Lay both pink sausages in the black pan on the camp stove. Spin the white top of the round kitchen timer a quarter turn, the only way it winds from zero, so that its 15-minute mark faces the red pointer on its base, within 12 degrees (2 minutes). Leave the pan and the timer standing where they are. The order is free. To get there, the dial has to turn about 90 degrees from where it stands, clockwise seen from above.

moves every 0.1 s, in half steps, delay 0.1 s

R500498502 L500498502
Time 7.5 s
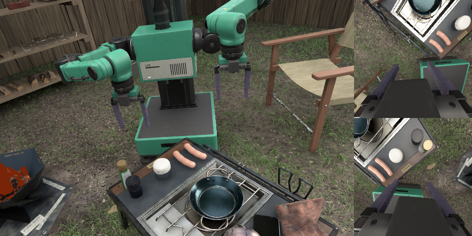C533 R447625430500600500400500506080e389580470 L533611438500600500400500506080e572543501

R491498503
R477498502
R463500502
R453500504
R455498505
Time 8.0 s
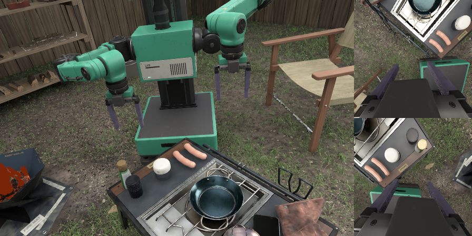C533 R441625430500600500400500506080e386580472 L533611438500600500400500506080e572543501

R465498504
R479498503
hold
hold
hold
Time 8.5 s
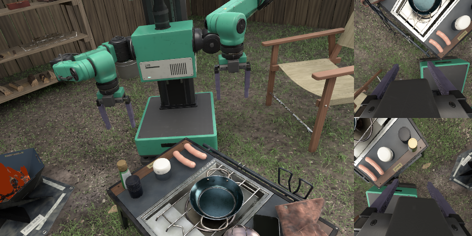C533 R434625431500600500400500506080e381581476 L533611438500600500400500506080e572543501

L502500500
L508500501500494500500
L520502503500486502500
L532506503499478504500e522524514
L541514507499470504500e530536517
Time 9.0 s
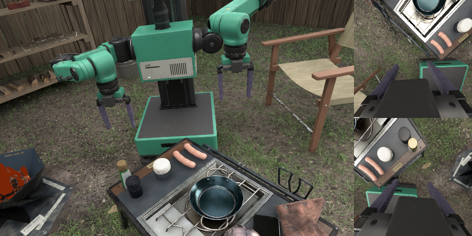C533 R434625431500600500400500506080e381581476 L536612438499600500400499499080e573544502

L545522510501462504500e533544520
L542530513503458507500e536556518
L536542516507456509500e536568516
L523554518511456510500e533578510
L505562517513458508500e527588496
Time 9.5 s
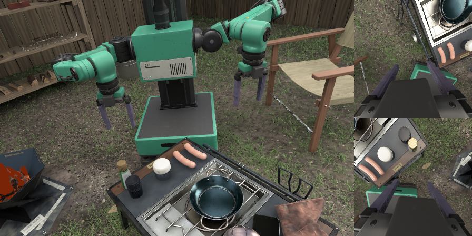C533 R435625431500600500400500506080e381580476 L547621441491600502408492461080e583558508

L483566515513462508500e520594489
L460568512515466507500e511598473
L436566508516474503500e498602451
L418560505514482498500e484596439
L403544500507488493500e471578428
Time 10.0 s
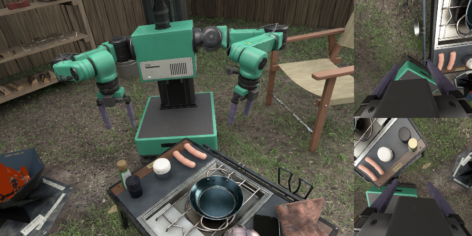C533 R435625430500600500400500506080e381580476 L537639444483598512425495434080e586584502

L395532499502494488500e461562420
L394522501499498484500e449548415
L400512502491500480500e441532415
L409504501484504477500e437516418
L419496501480504476500e436500424
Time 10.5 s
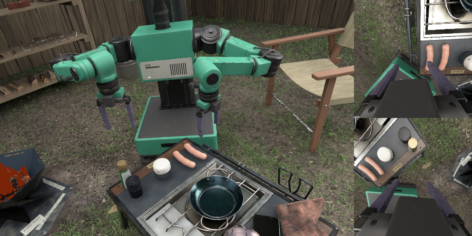C533 R434625430500600500400500506080e381580476 L509646444498600510428505431080e574601479

L431492501475504478500e436490435
L443490501473504481500e440482445
L455488501472504483500e450482457
L467488501476504486500e455480466
L476488500480504489500e464478474
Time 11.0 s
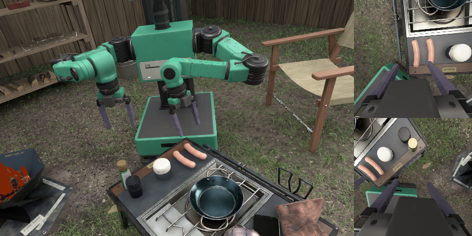C533 R434625431500600500400500506080e381581476 L493644443518597485426503433080e556598462

L482490499483502493500e472486483
L490494498488502496500e485492491
hold
hold
L500498502
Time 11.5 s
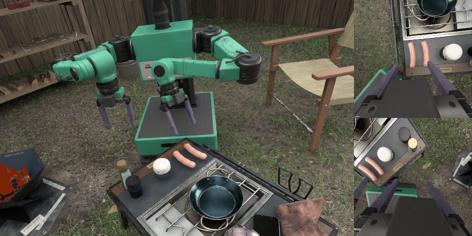C533 R434625431500600500400500506080e381580476 L490643443523594474425500434080e550594458

hold
hold
hold
L505512497500500500460e506492501
L507526493500500500460e510486502
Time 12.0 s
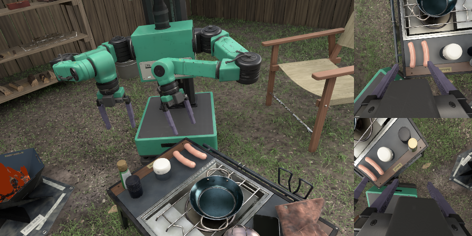C533 R434625431500600500400500506080e381580476 L490643443523594474425500434080e550594458

L510534491500500500460e510484502
L510536491500500500460e508484501
L508532491
L507524493
L505512497
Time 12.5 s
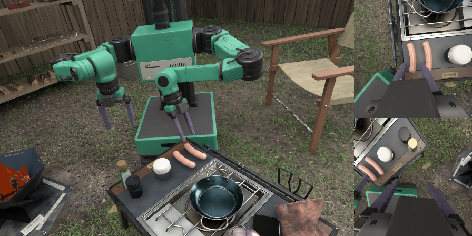C533 R434625431500600500400500506080e381580476 L492652440523594475425501434038e552591458

hold
hold
L500498502
hold
L500498502
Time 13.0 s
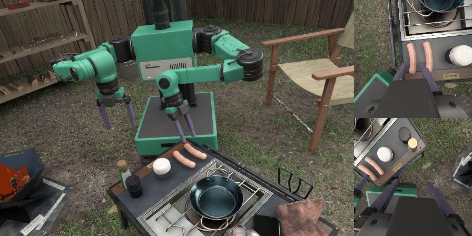C533 R434625431500600500400500506080e381581476 L492653440523594475425500434038e553592459

hold
L500498502
hold
hold
L505516497
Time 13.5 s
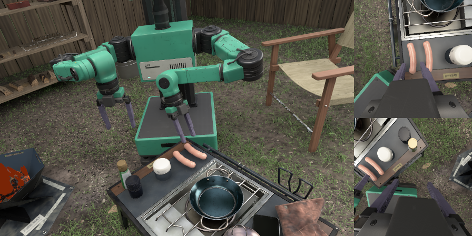C533 R434625431500600500400500506080e381581476 L492653440523594475425500434038e553592459

L510536489500500500497
L512548486
L514550486500500502497
L512544488
L510536491
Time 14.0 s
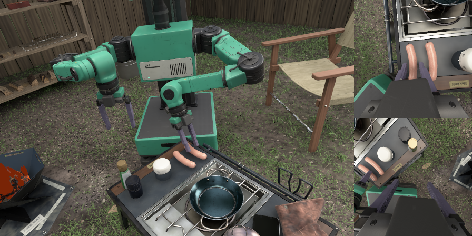C533 R434625431500600500400500506080e381581476 L495664437523594475425501434032e554596460

L505520495498500500500
hold
hold
L502498502500500500497
hold
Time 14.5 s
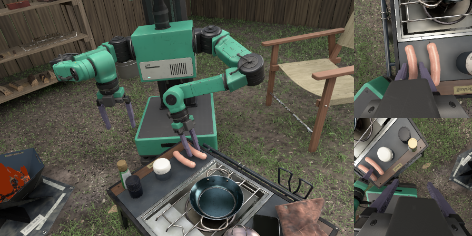C533 R434625431500600500400500506080e381581476 L496668436523594474425500434032e554598461

L500498500500500500497
hold
L500498500500500500497
hold
hold
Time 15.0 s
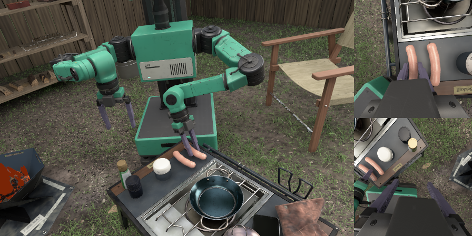C533 R434625431500600500400500506080e381581476 L496668436523594475425500434025e555598461

hold
L500476502e503482496
L500452500500500500497
L502430490
L505418483
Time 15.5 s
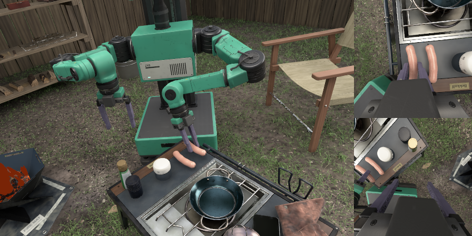C533 R434625431500600500400500506080e381580476 L496661436523594475425500434024e555594460

L508432479
L505454481500500500500
L502476488
hold
hold
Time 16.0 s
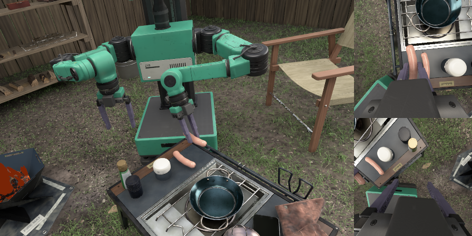C533 R434625431500600500400500506080e381581476 L497648431523594475425500434024e557588460

hold
hold
hold
L502500500
hold
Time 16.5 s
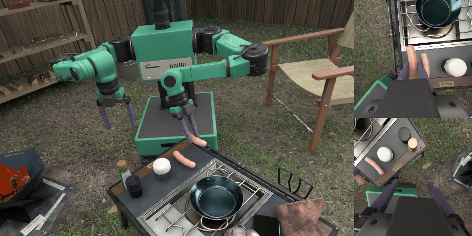C533 R434625431500600500400500506080e381581476 L497648431523594475425500434024e557588460

hold
hold
L504498478500506500500
L506498452500514500500
L508498426498520500500e502492500
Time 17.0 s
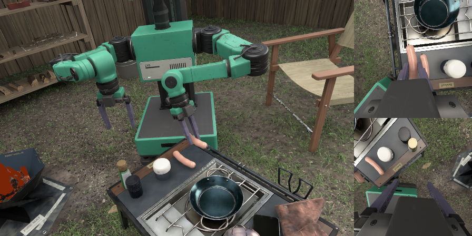C533 R434625431500600500400500506080e381581476 L498648428522594474423501436024e557588460

L511498407498524500500e498486498
L513498399500526500500
L513498395500528500500
L513498395498530502500
L513498395498530502500
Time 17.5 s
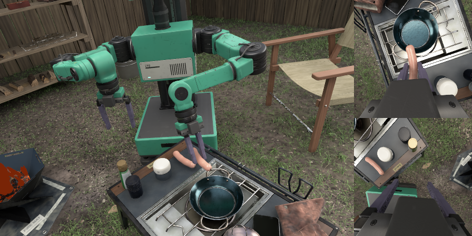C533 R434625430500600500400500506080e381581476 L501649401515594470410501456024e555586459

L513500397498528500500
L510504402498526500500e458498483
L509524424498522502500
L506544450496514501500
L502556476
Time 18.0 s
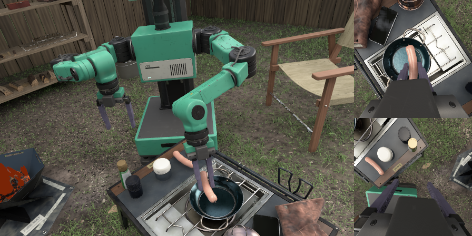C533 R434625431500600500400500506080e381581476 L504653376507594468402500478024e545587455

L499554494498502500500
L500540502
L500522502498500500508
L498510502
hold
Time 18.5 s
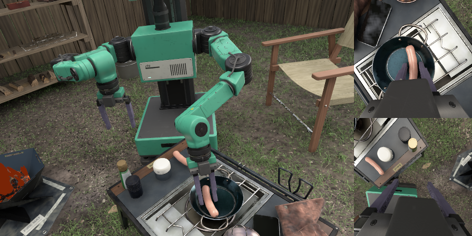C533 R434625431500600500400500506080e381581476 L504664374507594466402500480032e542593455

hold
hold
hold
hold
hold
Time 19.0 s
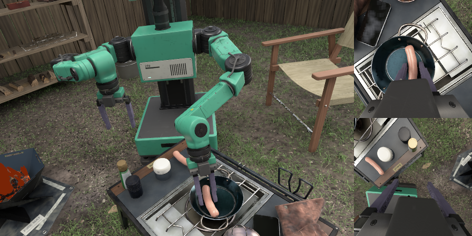C533 R434625431500600500400500506080e381581476 L504664374507594466402500480032e542594455

L502496500
hold
hold
hold
L500476502
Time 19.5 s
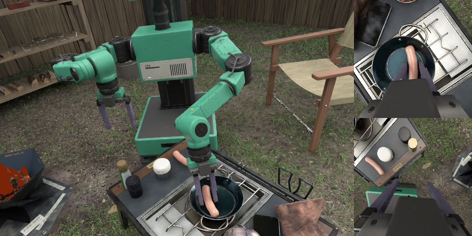C533 R434625431500600500400500506080e381581476 L504664374507594466402500480032e542593455

L499452504
L496432512500498500500e512468500
L489428527502494500503e516464503
L477448555502486500500e519474505
L466474582500478500500
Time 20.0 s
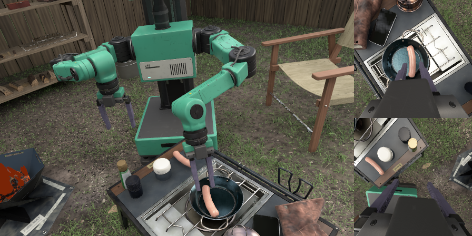C533 R434625431500600500400500506080e381581476 L502649379508594467403500477035e545587455

L462490593500474500500
L460496597502474500500
L457500598502474500500
L457500598502474500503
L459500599502474500500e481504493
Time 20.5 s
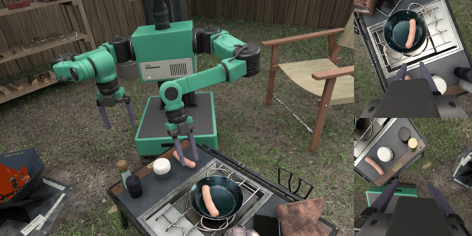C533 R434625431500600500400500506080e381581476 L491647404515594469411499454038e549586456

L459502599502474500500e471500489
L460508595502474500500
L466514586502476500500
L481524556502484500500
L494530525502492500500
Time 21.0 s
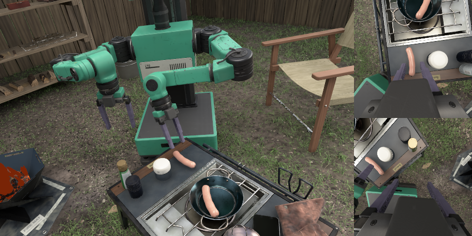C533 R434625431500600500400500506080e381581476 L481649429522594473423499436038e543588454

L499520508
hold
L502500502500500500500
L502500500
L502502500
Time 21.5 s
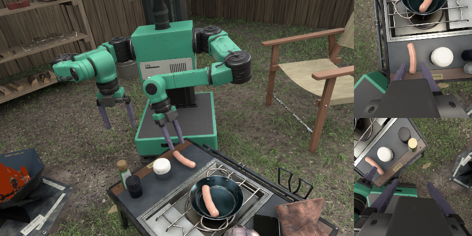C533 R434625431500600500400500506080e381581476 L481653430522594474425500434038e541591454

L505518495
L508536489500500500497
L510546488
L512550488
L512544488
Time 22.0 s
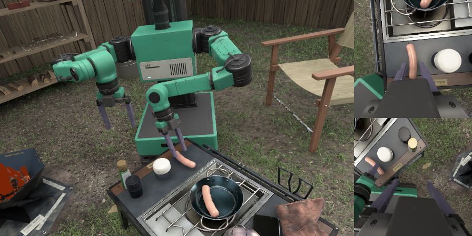C533 R434625431500600500400500506080e381581476 L483661428523594475425500434035e542594455

L510536491e502508502
L507520495
hold
L500500500500500500497
hold
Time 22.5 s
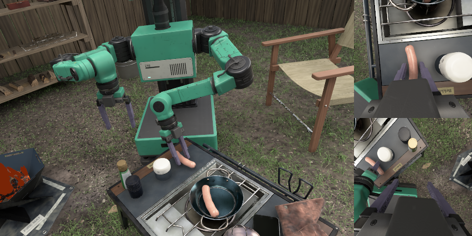C533 R434625431500600500400500506080e381581476 L485668426523594475425500434035e543596456

hold
L500498502498500500497
hold
L502498500500500500497
L502498500
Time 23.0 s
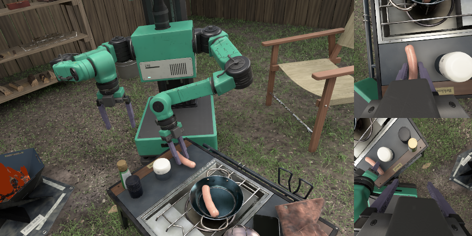C533 R434625431500600500400500506080e381581476 L485668426523594474425500434026e542596455

L500498500500500500497
hold
hold
hold
L500476502
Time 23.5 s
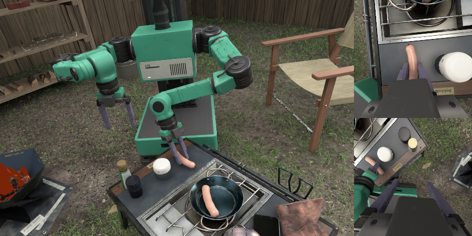C533 R434625431500600500400500506080e381581476 L485668426523594474425500434025e542596455

L502450500
L506428491
L509420483
L509432481
L511454484e506474499
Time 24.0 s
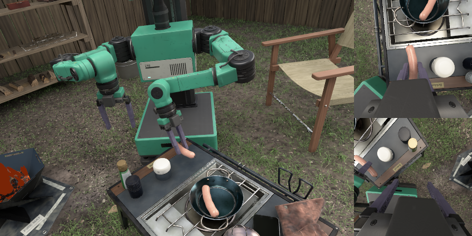C533 R434625431500600500400500506080e381581476 L486652424523594474425500434025e545591455

L508476489
hold
hold
hold
hold
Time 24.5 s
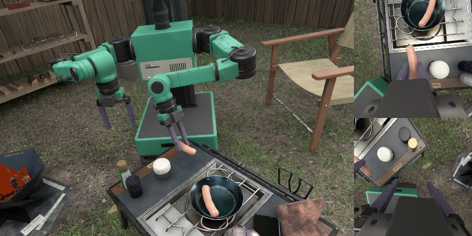C533 R434625431500600500400500506080e381581476 L487648422523594474425500434025e546587455

L511498482500506500500
L525498460500514500500
L538496439500520500500
L547494423500526502500
L553494415500530502500
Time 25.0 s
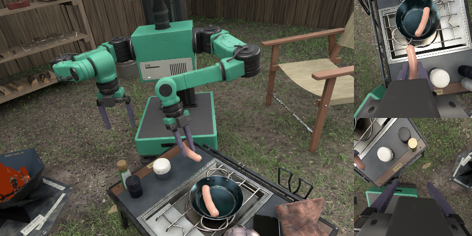C533 R434625431500600500400500506080e381581476 L494648411520594472418501443025e549587456

L555494414498530500500
L555494412498530500500e513492506
L553496412498532500500e504490501
L553500415498530500500
L547508425498528500500
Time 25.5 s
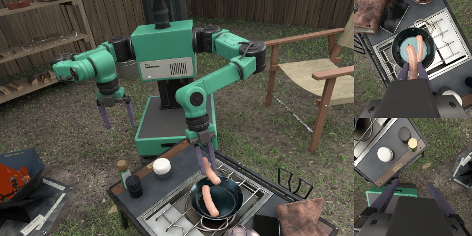C533 R434625430500600500400500506080e381580476 L508647387511594468405500470025e554585459

L531530448498520500500
L516552474498510500500
L506558491
L500554498
L500540502
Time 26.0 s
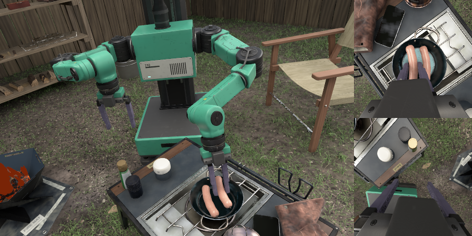C533 R434625430500600500400500506080e381580476 L515659376507594467402500482025e552590458

L498522502500500502508
L498508502
hold
hold
hold
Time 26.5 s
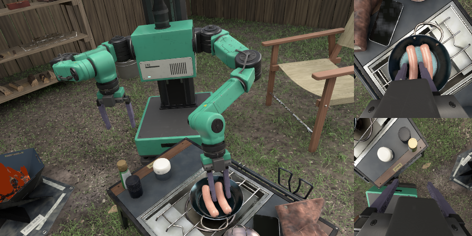C533 R434625431500600500400500506080e381580476 L514663377506594467402500482033e551592458

hold
R504506499492496499500 L500476500
R509514497485492495500 L500452502
R513520496479488492500 L493432507500502498500e506470499
R517526493473486491500 L481426515504506499510e501466496
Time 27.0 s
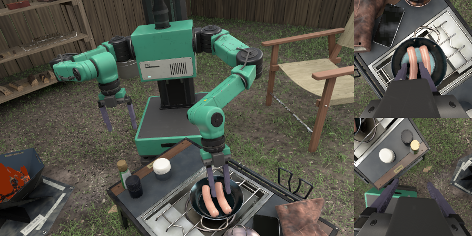C533 R436627430503600492400503502080e380581478 L514657377506594467402500482033e552591458

R521528493471484491500 L456438533510512500500e491470492
R521526495469484491500 L433458550514520498519e482476489
R521528495469484491500 L421472558516524499500
R521528493469482491500 L419478562518524499509
R521526493469482489500 L417480563518526499500
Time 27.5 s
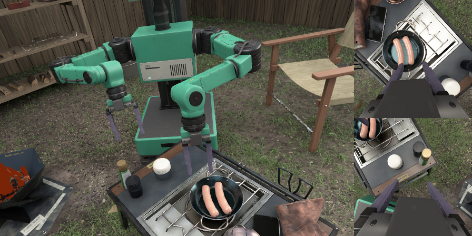C533 R441636428514593466402509484080e373586486 L498643388502597476400502498061e550583456

R521526495469484489500 L417480563518526499510
R521526495469484491500 L417480563518524499500
R523526496469482491500 L419482562518524499507e449488488
R523526496469482491500 L423490558518524501500e449488490
R523526498469484491500 L433500552516520501500e451496492
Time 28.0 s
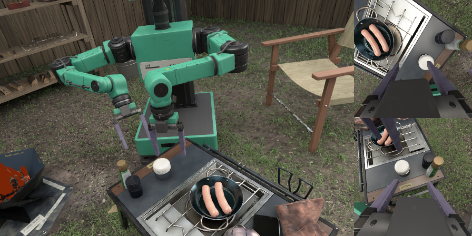C533 R448643426529577444407510465080e369589495 L475639406500600493403502523078e538581453

R523524498469484491500 L453514537510514500500e463508494
R523522498469484491500 L477522518504508501500e482514497
R523524496469484491500 L493518507
R523524498471484491500
R518520499477486492500 L500498502
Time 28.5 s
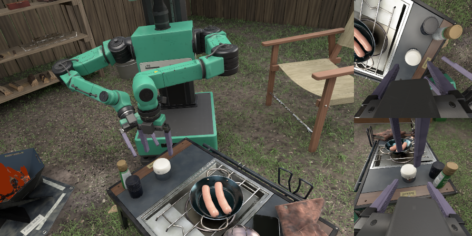C533 R454651425545555430414505449080e367594501 L467643412500600500405500532078e530582452

R515518496485490495500e505530509
R519518495488492498500e510550516
R515518496488494498500e513564531
R508524491490496496500e515560531
R508534487494498497500e520550515
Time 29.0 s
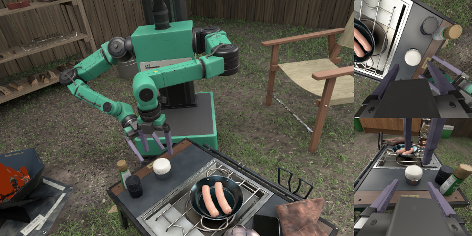C533 R458657424554543427419501441080e369605505 L466643412500600500405500532078e530582452

R508526491496500499500e516532503
hold
hold
hold
hold
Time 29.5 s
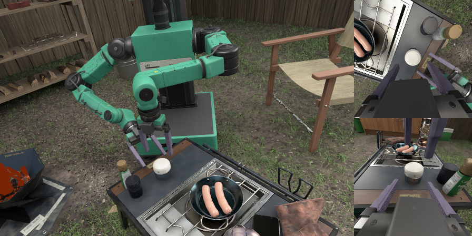C533 R459661422554541427420500441080e372612507 L466642412500600500405500532078e530582452

hold
hold
R502496500
hold
hold
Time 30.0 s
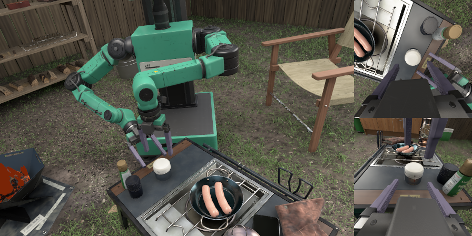C533 R459660422554541427420500441080e372612507 L466642412500600500405500532078e530582452

R510506488 L500518500
R521514473e523530482 L500540500
R526518466 L500552502
R526518464 L500552502500500500500
R524516467 L500546502
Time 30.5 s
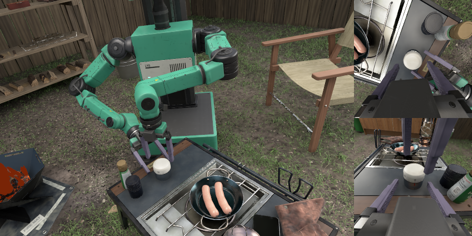C533 R464664416554541427420500441080e376617504 L466652413500600500405500532078e530585452

R518512475 L500538500
R512506488 L500520500
R505500497 L502506500
hold
R500498500500500500460 L500498502500500500460
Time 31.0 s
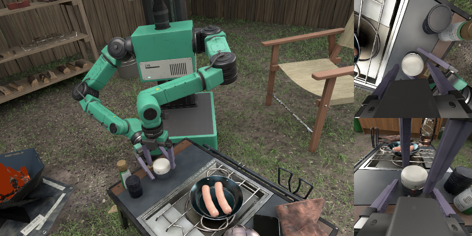C533 R467666411554541427420500441080e380620498 L466659412500600500405500532078e529589452

R500498500500500500460 L500498502500500500460
R500498502500500500460 L500498500500500500460
R500498502500500500460 L502498500500500500490
R502498502500500500490 L500498498500500500490
R502498502500500500490 L500498498500500500490
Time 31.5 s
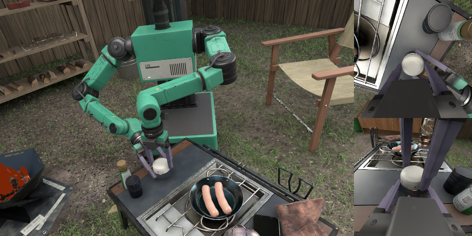C533 R467666411554541427419500441061e380620498 L466659413500600500405500532060e529589452

R502498502500500500490
hold
hold
hold
hold
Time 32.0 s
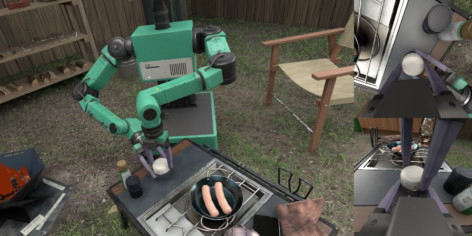C533 R467666411554541427419500441061e380620498 L466658413500600501405500532060e528589452

L500498500498512502500
L500498500498530502500
L500498500500552500500
L500498500500570500500
L500498500498586502500e498494498
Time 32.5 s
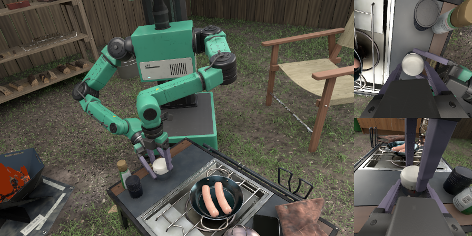C533 R467666411554541426419500441061e381620498 L466658413500600501418500558060e529589452

L500498500500596502500
L500498500500600500500
R502498502498498500500 L500498500498598500500
L500498500500590502500
L500498500500580502500e496494497
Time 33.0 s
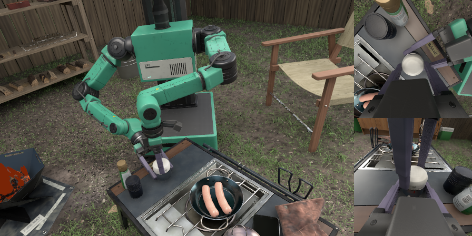C533 R467666411554541426419500441061e381620498 L466659413500600500495500600060e529589452

L500498500500558500500
L500498502500538500500
L500498502500520500500
hold
hold
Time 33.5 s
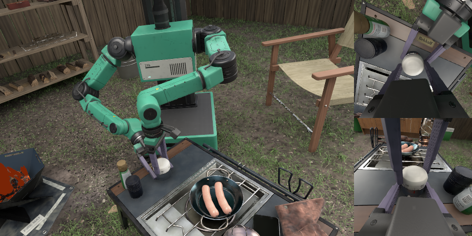C533 R467666411554541426419500441061e381620499 L466659412500600500534500594060e529588452

R502498502500498500519 L500498500500500500519
hold
hold
hold
R498498502 L500494502
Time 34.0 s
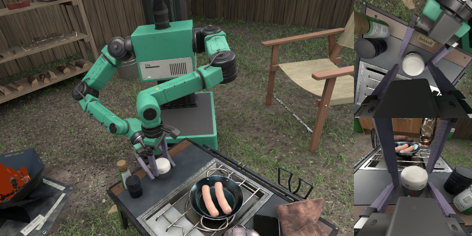C533 R467666411555540427420501440080e380620498 L466658412500600500534500594079e528588452

R490492512 L500476502
R481484527 L502452500
R471476538 L502426500
R468468543 L502408502
R471456542 L500402502e500456502
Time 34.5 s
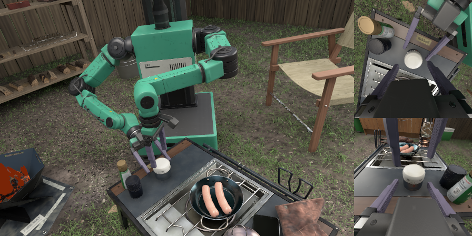C533 R462662418555541427420500440080e376616503 L466646412500600500534500594079e529584452

R474448536 L500406500e493452503
R482454523 L502426500
R492466513 L502450502
R497480506 L500474500
hold
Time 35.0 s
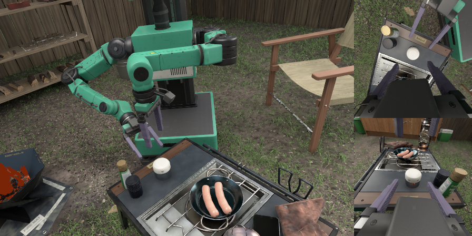C533 R457651425555541427420500440080e369606510 L466626413500600500534500594079e529574452

hold
hold
hold
hold
hold
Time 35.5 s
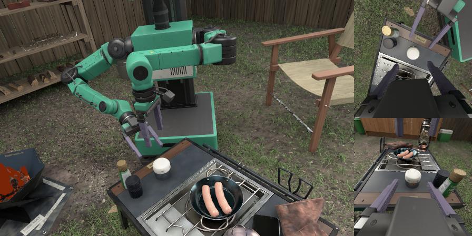C533 R457651425555541427420500440080e368606510 L466626412500600500534500594079e528573452

hold
hold
hold
hold
hold
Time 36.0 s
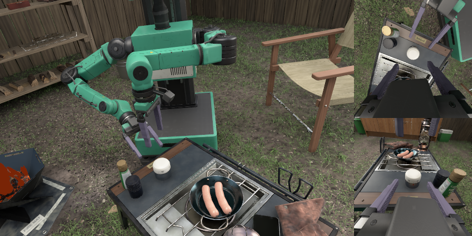C533 R457651425555541427420500440080e368606510 L466626412500600500534500594079e528573452

hold
hold
hold
hold
hold
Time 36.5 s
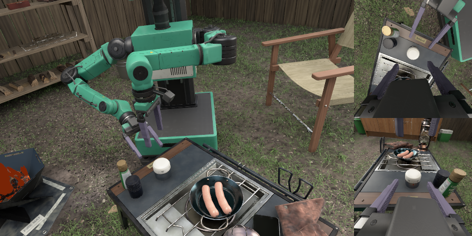C533 R457651425555541427420500440080e368606510 L466626412500600500534500594079e528573452

done
